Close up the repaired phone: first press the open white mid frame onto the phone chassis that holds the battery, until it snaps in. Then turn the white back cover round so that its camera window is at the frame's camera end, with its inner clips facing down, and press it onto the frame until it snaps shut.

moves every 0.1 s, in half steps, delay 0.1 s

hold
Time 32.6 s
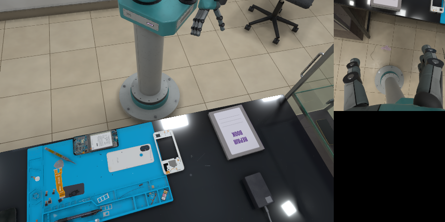C560 R549646428511585448410486459106t500436622i519562623m500562623r481562623

Ri500502499r500502499
Ri500509496r500509496
Ri500512494r500512494
Ri500520488r500520488
hold
Ri500512491r500512491
Ri500505496r500505496
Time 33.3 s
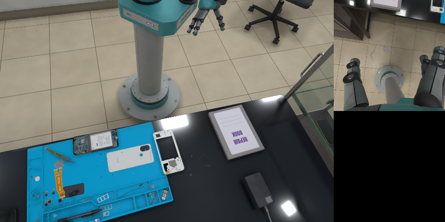C560 R549646428511585448410486459106t500436622i519582612m500562623r481582612

Ri500503497r500503497
hold
R489502488498500499500
R472508469497502498500i500503497r500503497
R457512450496504499500i500502498r500502498
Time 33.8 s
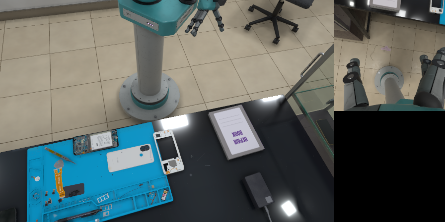C560 R546647424511584447410486459106t500436622i519584611m500562623r481584611

R442516435494506498500
R435518428492506497500
R432518426489506498500
R433518427489504498500i500502498r500502498
R432518428492504497500
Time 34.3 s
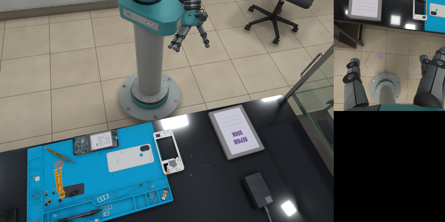C560 R529651405510580440408485465106t500436622i519583611m500562623r481583611

R431518427492506497500
R430518429491506496500i500502498r500502498
R428518431491506496500
R427518432491506499500i500502498r500502498
R426520434491506499500i500502498r500502498
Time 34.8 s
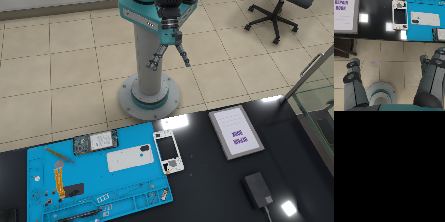C560 R509656386509574434406485471106t500436622i519581613m500562623r481581613

R426520434491506496500i500502498r500502498
R425520436491506496500
R424518437489506498500
R423520439489506498500i500504497r500504497
R423520439491506496500
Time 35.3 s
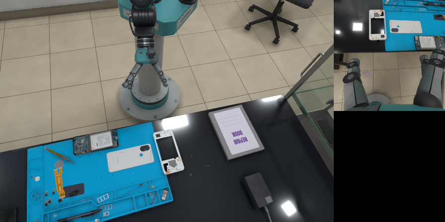C560 R488662368506568427404485478106t500436622i519580614m500562623r481580614

R422520441491506496500
R419520441491506496500i500503497r500503497
R420522444491506496500i500503497r500503497
R420522444489506498500i500503497r500503497
R420520444489506498500i500502498r500502498
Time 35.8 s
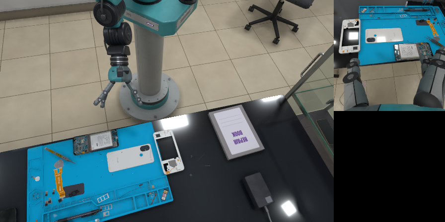C560 R466667352504561421402487484106t500436622i519582612m500562623r481582612

R420520447492506497500
R431518456492506497500
R447514464492504497500i500502498r500502498
R467508478496502499500i500502498r500502498
hold
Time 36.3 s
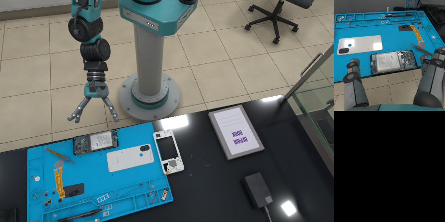C560 R450672341502556417401488489106t500436622i519581613m500562623r481581613

hold
R500500500
Ri500504497r500504497
R501510496
R499528490500502500500
R498544484i500503497r500503497
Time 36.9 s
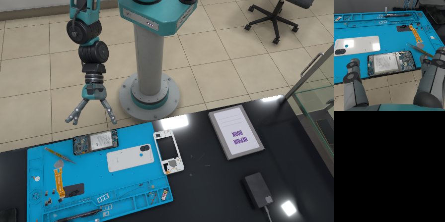C560 R449674340502556417401488490106t500436622i519583611m500562623r481583611

R498550482i500503497r500503497
R498554482i500503497r500503497
R498554482i500502498r500502498
R497548486
R497538491
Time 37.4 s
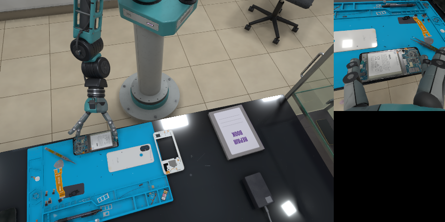C560 R448688335501556417401488490106t500436622i519582612m500562623r481582612

R499528494500502500500i500502498r500502498
R501522498i500504496r500504496
R500514500
hold
R499506502502500501500
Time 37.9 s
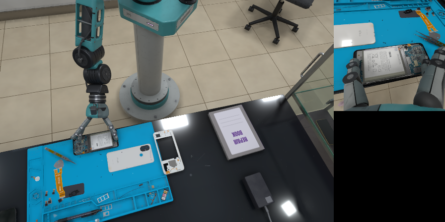C560 R448693334501556417401488491106t500435621i519582612m500562623r481582612

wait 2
R499502502
R500496500
R496496499t500501501
R491498499
R487498498t500502501
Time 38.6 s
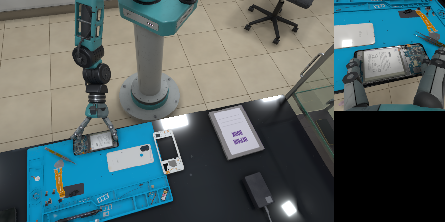C560 R448692334501556417401488491106t500435622i519582612m500562623r481582612

R486500496
R486500496t500501500
R485500497
R489492498t500499499
R496480499
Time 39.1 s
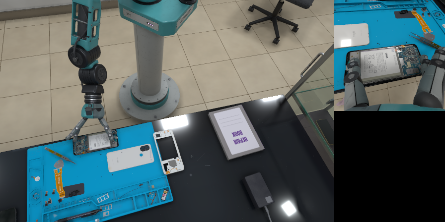C560 R444692334501556417401488491106t500435622i519582612m500562623r481582612

R506464502
R517452504
R519452503
R517460504
R512474503
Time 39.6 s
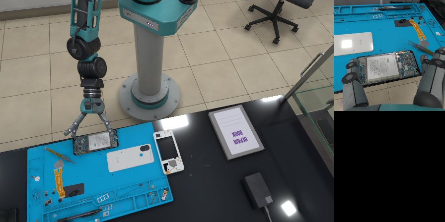C560 R447681334501556417401488491106t500436621i519582612m500562623r481582612

hold
hold
R503500499t500501501
R524500497501498498500t500505501m500496500
R549502494502496497500t500508500m500493500
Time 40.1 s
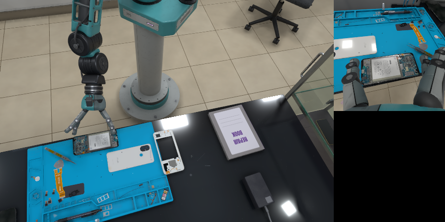C560 R449679334501556417401488491106t500436622i519582612m500562623r481582612

R572506490502494497500t500511500m500490500
R585506487503492495500t500507500m500497500
R594506488504492493500t500512503i500503497m500480503r500503497
R594506488503492495500t500497500i500504496m500500499r500504496
R594508488503492495500t500499499m500498499
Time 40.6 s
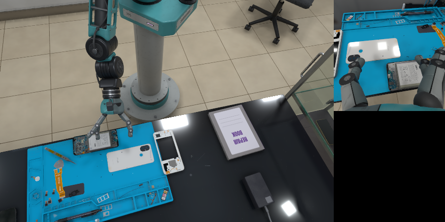C560 R470680332509559419402493484084t500448623i519582612m500548625r481582612

R594508488503492495500t500499498
R596508489503492495500t500502499
R596506489504492493500t500515501i500503497m500477500r500503497
R592506489504492493500t500532499i500501499m500452492r500501499
R587506488503494495500t500500499i500506495m500504499r500506495
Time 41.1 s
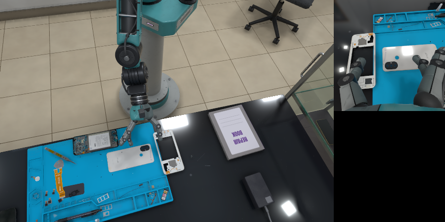C560 R497682328518560422403499477072t500452623i519582612m500540624r481582612

R572504490502494497500
R552504494502496497500i500506495r500506495
R528504497501498498500t500491499i500502498r500502498
hold
Rm500502500
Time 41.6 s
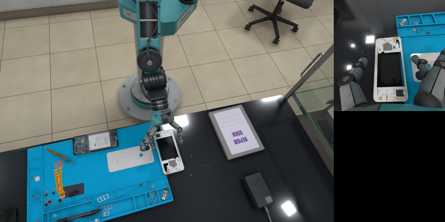C560 R511684326522561424404502473084t500450622i519586608m500549623r481586608

hold
hold
R500498500
hold
R500500500
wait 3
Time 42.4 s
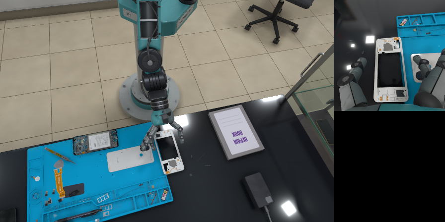C560 R511684326522561424404502473086t500449622i519586608m500550623r481586608

R501522498501500503500
R504542498501500506500
R504542498501500506500
R501532498
R500526500
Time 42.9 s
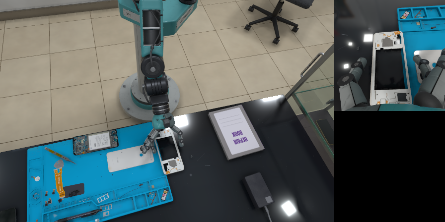C560 R512692326520562425404499473086t500449622i519586608m500550623r481586608

R500522500
R500512500
hold
hold
Rt500502500m500498500
Rt500506500m500495500
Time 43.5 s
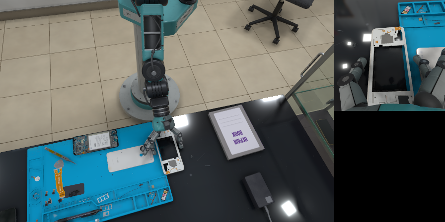C560 R512694326520562424404498473085t500450622i519586608m500550623r481587607

Rt500509500m500492500
Rt500511500m500490500
Rm500488500
Rm500489500
Rt500495500m500498500
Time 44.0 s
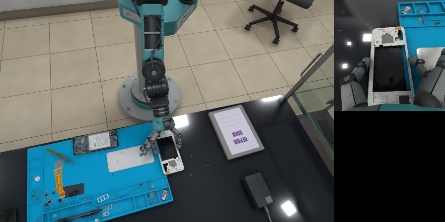C560 R512694326520562424404498473064t500459622i519586608m500539623r481587608

Rt500501500i500497502m500492500r500496503
Rt500504500i500495504m500488499r500495504
Rt500507500i500495504r500495504
Ri500495504m500489499r500495504
Ri500495504r500495504
Ri500495504
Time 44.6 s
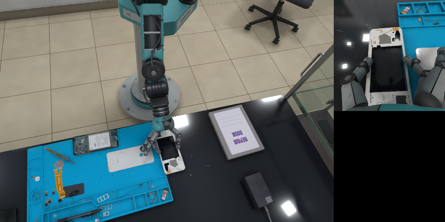C560 R511694326520562424404498473056t500461622i519580613m500532623r481585609

Ri500494504r500495504
Ri500494504
R502504501i500494503
R502494501i500494503
R499484502501502498500i500494503
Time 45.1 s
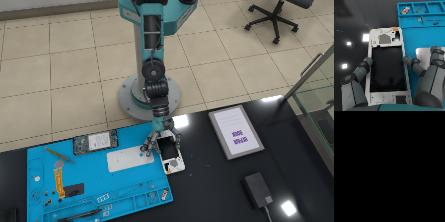C560 R511694326520562424404498473056t500460622i519572618m500531623r481585609

R487478501501508498500i500494503r500495504
R477476502501516498500r500495504
R468476505498524499500r500494504
R465476506498528499500
R461480505498532499500r500494504
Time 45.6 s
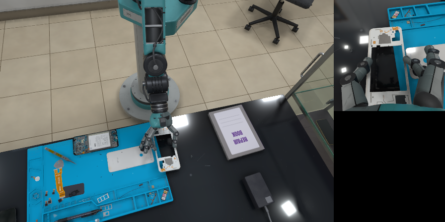C560 R506688327510562422401499487056t500460622i519566622m500531623r481577615

R458486506500534500500r500494503
R455492506500534500500
R453496505498536499500r500494503
R451500506498536499500
R452500507500536500500
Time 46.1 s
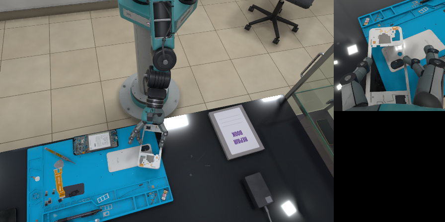C560 R493685328485562423402500519056t500460622i519565622m500531623r481569619

R453500505500538500500r500497502
R453500505498538499500
R452498507498536499500
R453498505498536499500
R453500505500536500500
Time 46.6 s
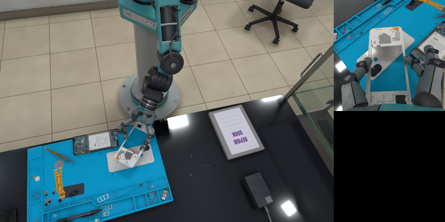C560 R479685330461561432414502551057t500460622i519565622m500532623r481566622

R452500504500536500500
R452500504500536500500
R452500504498536499500
R452500504498536499500
R451500506500538500500
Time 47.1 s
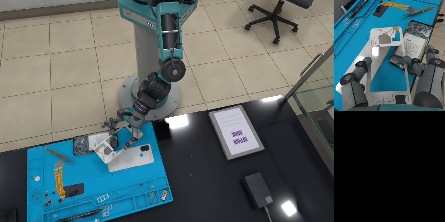C560 R466685332440561448436503577057t500459622i519565622m500532623r481566622

R452502504500538500500
R452504504498536499500
R452508504498534499500
R455510503500532500500
R463510502499528502500
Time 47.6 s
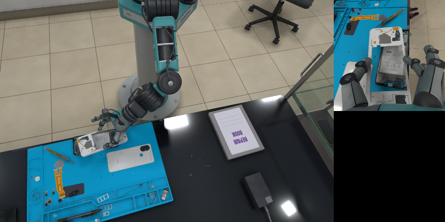C560 R452686333427562471466504594057t500459622i519565622m500532623r481566622

R472508503499520502500
R486504503500510500500
hold
hold
hold
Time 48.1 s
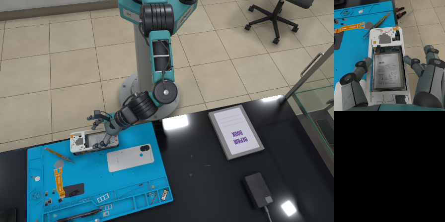C560 R447687334424562480478504597057t500459622i519565622m500532623r481566622

R498512499501498498500
R499522497502498497500
R498520499504500498500
R500516500
R500514500
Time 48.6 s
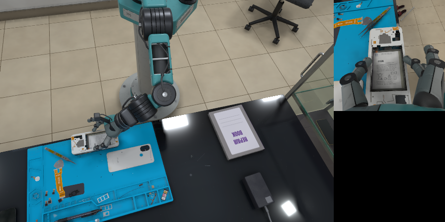C560 R447692334425563481478503597057t500459622i519565622m500532623r481566622

R501512498
R501508498
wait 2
Rt500505499
Rt500501501i500503499m500498501r500503499
Rt500494502i500510495m500507502r500510495
Rt500482501i500514492m500521502r500512493
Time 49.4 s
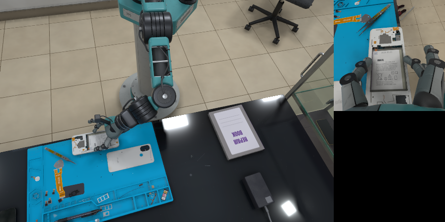C560 R447693334425563481478503597057t500460622i519567621m500532623r481567621

Rt500477499i500515490m500526501r500511493
Ri500513490m500521499r500510493
Rm500514497r500510492
Rt500495499m500508498
Rt500497499
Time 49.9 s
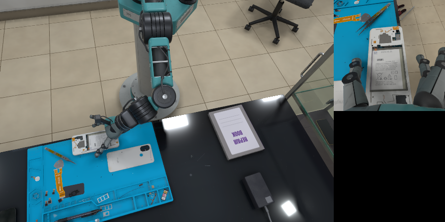C560 R447693334425563481478503597106t500437622i519585609m500559624r481583611

R500496500501498498500t500499500
R500484500501494498500
R500472500500490500500
R498478499501480498500
R498488499502470497500
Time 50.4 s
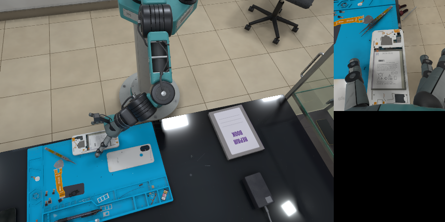C560 R447690334426564477472503596106t500436622i519586608m500563623r481586608

R499494502502466497500
R499494502504464498500
R497494501504462498500
R497494501502464497500
R497494501502464497500
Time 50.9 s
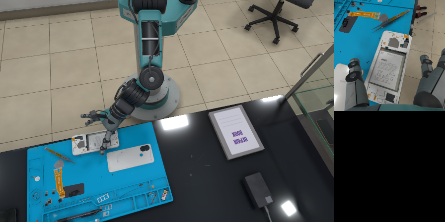C560 R447688333439566456442501581106t500436622i519586608m500563623r481586608

R497494501504464498500
R498494499504464498500
R497494498502462497500
R496496499502462497500
R496498499504464498500
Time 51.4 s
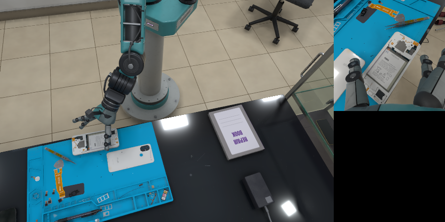C560 R447686333459569440418501557106t500436622i519586608m500563623r481586608

R497500498503468499500
R497502498501470498500
R498504499502468497500
R496504499502468497500
R497504498502470497500
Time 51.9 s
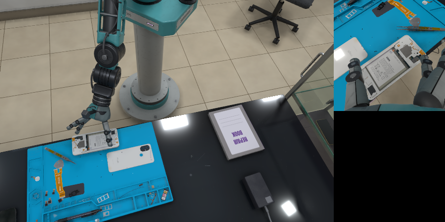C560 R446687332480571432404501529106t500436622i519586608m500563623r481586608

R497506498503470499500
R497506498503470499500
R497506498502470497500
R497506501502468497500
R498504499501468498500
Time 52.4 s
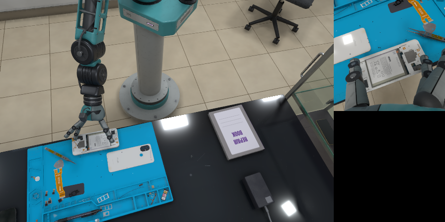C560 R446688332501573431400502501106t500436622i519586608m500563623r481586608

R497504498501470498500
R497506498504474498500
R498514499503482499500
R500520500500490500500
R500514500
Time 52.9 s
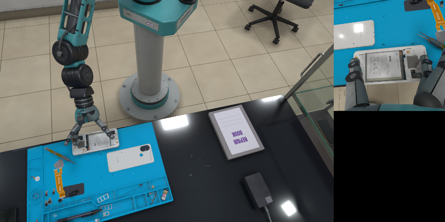C560 R446691331517574435403503478106t500436622i519586608m500563623r481586608

hold
R500502500
hold
hold
hold
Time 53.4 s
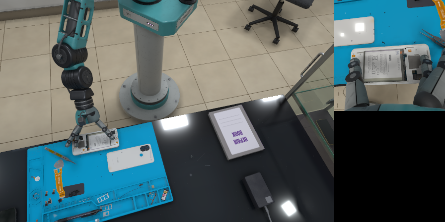C560 R446692331518573435403503477106t500436622i519586608m500563623r481586608

R500506500
R499514502
R501518503
R501522503
R501528506m500499500
R501534506504500498500t500501500
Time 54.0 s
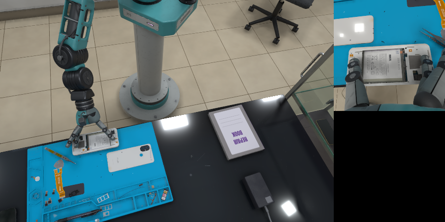C560 R446693331517573433403502477106t500435622i519586608m500565622r481586608

R502540508m500497501r500499501
R502546508m500495502
R503552509t500503500m500494503
R505558511m500493503
R504558512m500492504
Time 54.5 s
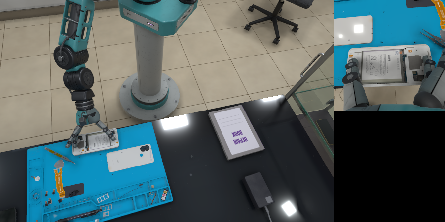C560 R445694331517571432403501477106t500433620i519586608m500567621r481587608

R504558512t500506502m500491504
Rt500506503m500490505
Rt500507504m500489505r500498502
R504554512t500509503m500490504r500499501
R503532509t500511502m500489502
R504506508509498497500t500514502m500487502
R508478503507492504500t500517502m500483502
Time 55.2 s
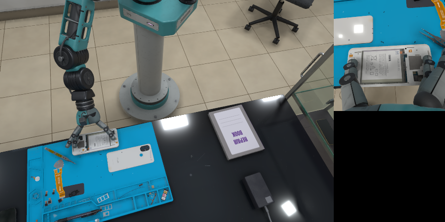C560 R446694331517572433403501477106t500435620i519586608m500568620r481587607

R515456496503482514500t500515502m500483503r500499501
R523462491501466524500t500511501m500487501
R532482492500454536500t500508500m500488498
R534492492499450540500t500506500m500488495
R534492492499450540500t500505498m500489491
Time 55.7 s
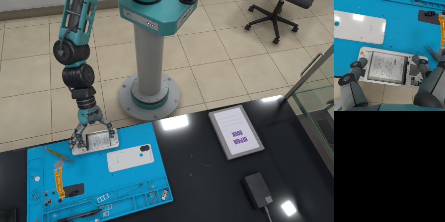C560 R452687330518578440415481450076t500453622i519586608m500543622r481586608

R534494492499448540500t500505496m500490488
R536496493501448539500t500507493m500490490
R533498493501448539500t500508491m500497494
R534498492502446537500t500510489m500497498
R536498493501446534500t500510491m500497499
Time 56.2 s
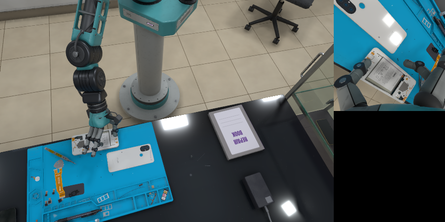C560 R461686328515584449461457418052t500462615i519586608m500530610r481586608

R535498494501444534500t500512495i500499501m500492497r500499501
R533498493501444534500t500515500i500497503m500475488r500496503
R534500492502444533500t500495503i500500501m500500501r500500499
R534500492502442530500t500495500m500506503r500501499
R536500493503442528500t500496498i500501499
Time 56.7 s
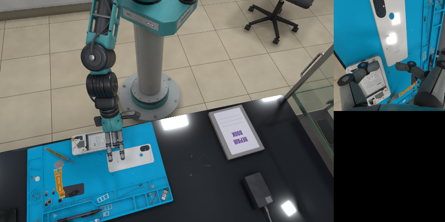C560 R470686326513590458522456413028t500474610i519586609m500517606r481584610

R533500493503442528500t500502498m500504502
R536502493503440528500t500501498i500502498m500502500
R533504493504440527500m500501500
R536502493505440525500
R534502492504440522500
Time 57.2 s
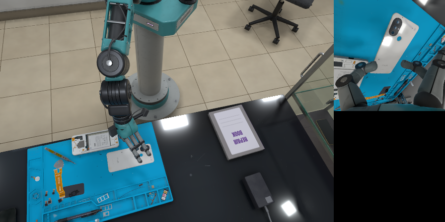C560 R480686325510594468575471440039t500472607i519584610m500526609r481586608

R534504492504438522500
R533506493506438521500
R536506493505438518500
R533506493505438518500
R533506493505442518500
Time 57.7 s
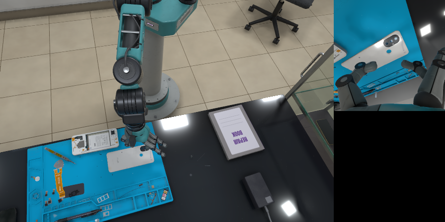C560 R489687323508597478599490492039t500472607i519584610m500526609r481586608

R528504494504452515500
R519504496502464511500
R511502498501480506500
hold
hold
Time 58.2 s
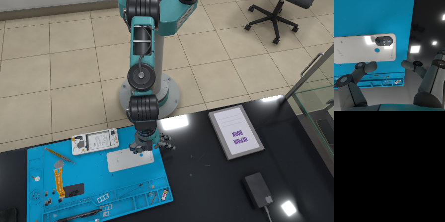C560 R495688322505598483597500525039t500472607i519584610m500526609r481586608

hold
R498520499
R498538496
R499538497
R500526500500502500500
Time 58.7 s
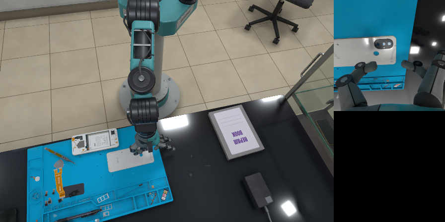C560 R495693321505598483597500525039t500472607i519584610m500526609r481586608

R500522500
R501520498
R500512500
hold
hold
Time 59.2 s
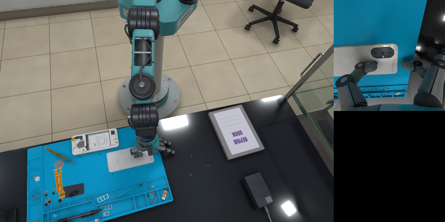C560 R495698321505598483597500524039t500472607i519585610m500526609r481586608

Ri500501499
Rt500502501i500502498m500498500
Rt500505501m500495500
hold
R500502500t500504500m500495500
Rt500503500m500495500
Rt500498500m500495500
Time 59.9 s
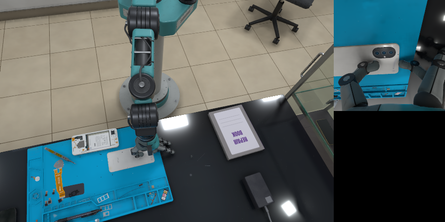C560 R494698321505598483597500524030t500476608i519585610m500520610r481586608

Rt500498500m500499500
Rt500501499i500500499m500496498r500498502
Rt500502499i500497502m500495498r500495504
Rt500504499i500495504m500493498
Ri500495504r500495504
Ri500495504r500495504
Rr500495504
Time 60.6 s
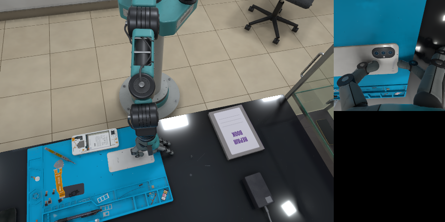C560 R495698321505598483597499524029t500475608i519582612m500519610r481581613

Ri500495504r500494504
Rr500494504
hold
Rm500494497r500495503
hold
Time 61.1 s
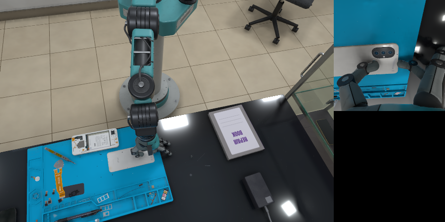C560 R495698321505598483597499524029t500475608i519581613m500519610r481573618

R498502499
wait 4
R498494499
R498484499
R497472498499506502500
R494466498500514500500
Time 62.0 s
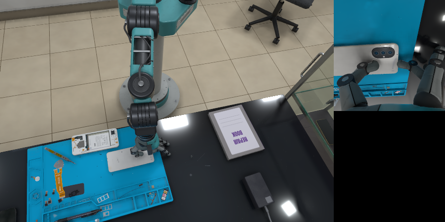C560 R494695321505598483597499524029t500475608i519578616m500519610r481571619

R483472496502532494500
R473484494502552489500
R466490494501566488500
R463490494501570488500
R458488494500570486500
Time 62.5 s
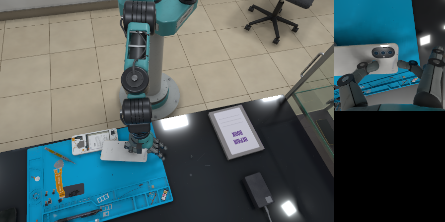C560 R488689320504598482598492481029t500475608i519577616m500519610r481571619

R457490493500570486500
R457490496500570486500
R453492498501570484500
R450492500501570484500
R448496502503570485500
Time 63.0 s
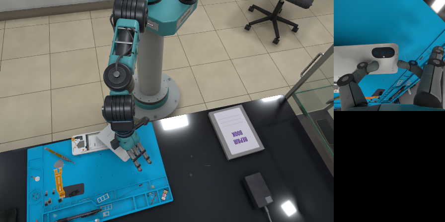C560 R476687319505598479563481425029t500475608i519577616m500519610r481571619

R450494503503570485500
R447496508501572484500
R447494511501572484500
R446494512501570484500
R448496513501570484500
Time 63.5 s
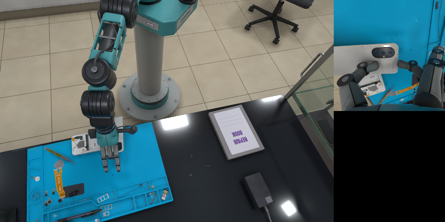C560 R461686321505597477499477403029t500475608i519577616m500519610r481571619

R446496517502570482500
R448498521502570482500
R450498522501570481500
R451498523501570481500
R452500526502568482500
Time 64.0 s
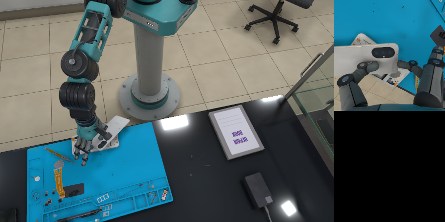C560 R447685326505597475436484425029t500475608i519577616m500519610r481571619

R455502528502568482500
R458502527502566482500
R467500521501552484500
R476500515501538488500
R489500509501520496500
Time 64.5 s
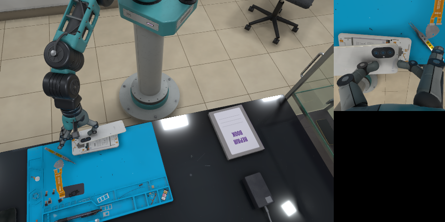C560 R436685333506596473404498472029t500475608i519577616m500519610r481571619

hold
R500500500500500500500
hold
R498502499
R489508491503500499500
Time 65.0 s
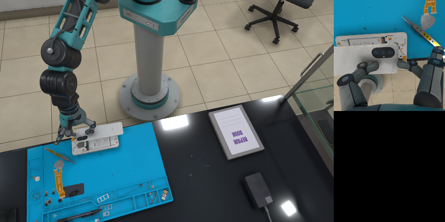C560 R435685333505596473403499477029t500475608i519577616m500519610r481571619

R479514481504502501500
R477518480504500501500
R479518484503500502500
R485518490
R494516494
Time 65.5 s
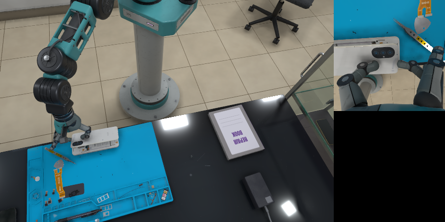C560 R430689329504597476402499478029t500475608i519577616m500519610r481571619

R498516499
R500516500
R500516500
R500516500
R500516500t500504499m500496499r500499500
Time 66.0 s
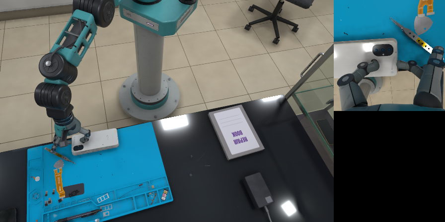C560 R430693329504597476402499478023t500477607i519577616m500515608r481571619

R501514498m500497499
R501508498t500502501i500509492m500500502r500516489
R502506501501500498500t500504501m500497502
Rt500505501
Rm500496501
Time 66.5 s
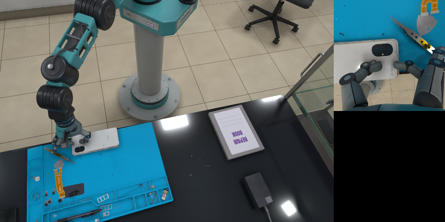C560 R430695329504597476402499478016t500482607i519581613m500512609r481583611

Rt500504501m500495500
R500500500t500503501m500495500
Rt500503501m500495500
Rt500504501m500495500
Rt500504500
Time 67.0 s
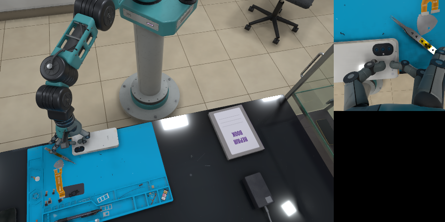C560 R430695329505597476402499478003t500487607i519582612m500505609r481586609

Rt500504500
Rt500504500
R502490501t500504500
R504476501496500499500t500504500
R511476502488500497500t500505500
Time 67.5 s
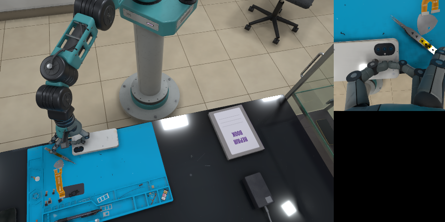C560 R430694329505597476402499478000t500492608i519582612m500504610r481586609

R520484506483500493500t500501499i500503497m500496498r500499500
R527490511477500492500t500502498i500501499m500493496r500497503
R529490510472500491500i500498501r500495504
R531490511472500491500t500503498i500497502r500495504
R531492511472500491500i500497502r500495504
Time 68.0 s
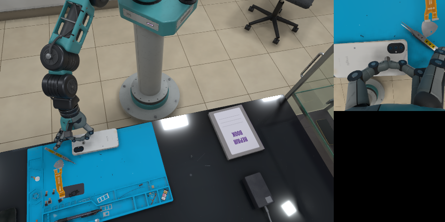C560 R437690330511589457402501478000t500492608i519579614m500503609r481583611

R530492513472500491500t500502499m500497498r500495504
R529492510473500489500i500503498r500494504
R526494508477500492500t500501499i500505496r500497502
R517496507483500493500r500499500
R509496504491500496500i500504497m500497498r500499500
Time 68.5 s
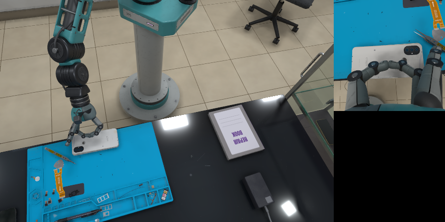C560 R445688333517576437403503478000t500492608i519576616m500503610r481576616

Rr500499500
Rt500501499i500504497r500501500
Rr500501500
Ri500503497m500498498
Rt500494507m500506506r500501499
Rt500473517i500506495m500531517r500506496
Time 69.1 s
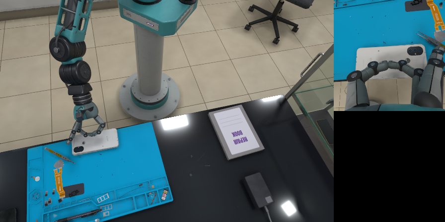C560 R445687333518574435403504478000t500491608i519578615m500504610r481576616

Rt500451515i500506495m500554515r500509493
Rt500450508m500553507r500508493
Rt500465500i500504497m500535498
Rt500482497
Rt500491497
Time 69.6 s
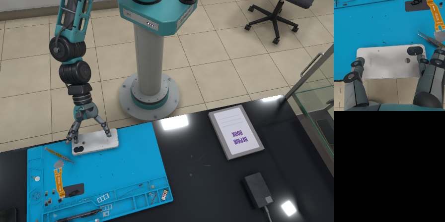C560 R445687333518574435403504478106t500441623i519582612m500561624r481585609

Ri500503497
Ri500503497
R500510500i500503497r500500501
R500524500i500502498
R500528500r500500501
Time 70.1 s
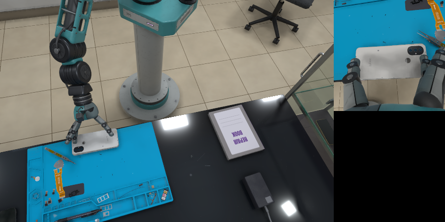C560 R445690333518574435403504478106t500436622i519582612m500563624r481587608

R502526501
R502520501i500502498
R501520503500500500500i500502498r500499501
R499526504i500502498
R501532506m500498500
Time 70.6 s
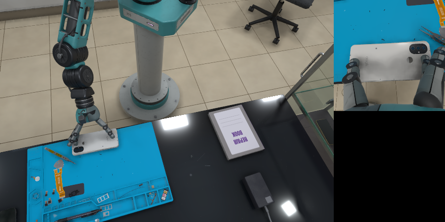C560 R445693333517573433403501477106t500435621i519580614m500565623r481586609

R502538508i500504497
R502546508m500496501
R503552509t500502501
R504558512i500503497m500494503
R506560513t500505502i500503497m500492504
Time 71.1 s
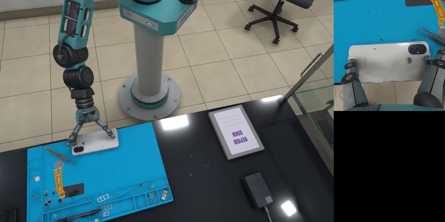C560 R445693333516571432403501477106t500432620i519583611m500568620r481586609

Rt500506503i500503497m500490505r500499500
R499502497500500500500t500507504i500502498m500487506
Rt500508504m500485507r500498501
R502504497t500508503m500486505r500497502
Rt500503501i500502498m500496501r500503497
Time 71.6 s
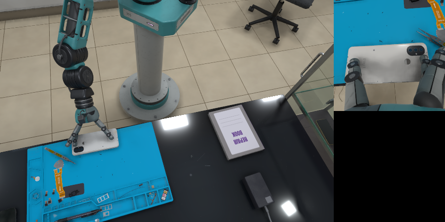C560 R444693332516571431403500478106t500436622i519582612m500561624r481583611

Ri500504496
R502506501r500504496
R501504503r500504496
R501502503r500504496
R501500503m500498501r500504495
R502488504504500498500t500501500r500504495
R506464509506500494500m500499501r500503497
R509438518501504496500t500499500m500501500r500502498
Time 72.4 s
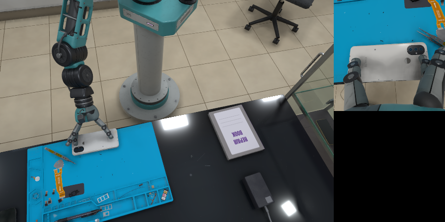C560 R445689333517572433403503478106t500438623i519582612m500560624r481584610

R509422533489508498500t500498499m500502499
R514418540481510499500m500502499r500502498
R513420542477512499500r500502498
R512430537479510498500
R508448527486508500500r500502498
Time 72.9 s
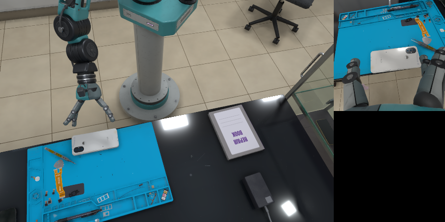C560 R448668343512560421401501486106t500436622i519582612m500562623r481583611

R503470517491504499500r500502498
R503488507
Rr500502498
Rr500502498
R498500499r500502498
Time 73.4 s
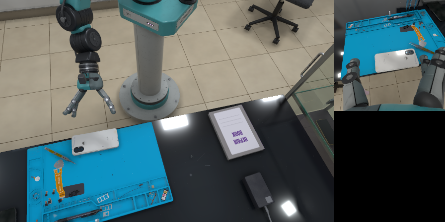C560 R449664345510557419401501488106t500436622i519582612m500562623r481582612

Rr500504496
hold
hold
hold
hold
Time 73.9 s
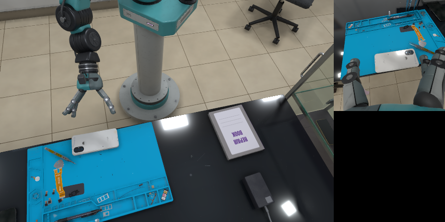C560 R449664345510557419401501488106t500436622i519582612m500562623r481582612

hold
hold
hold
hold
hold
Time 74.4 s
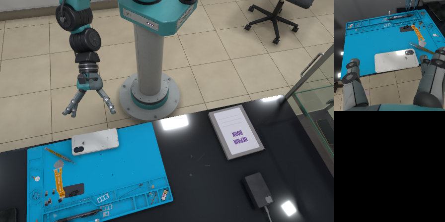C560 R449664345510557419401501488106t500436622i519582612m500562623r481582612

done
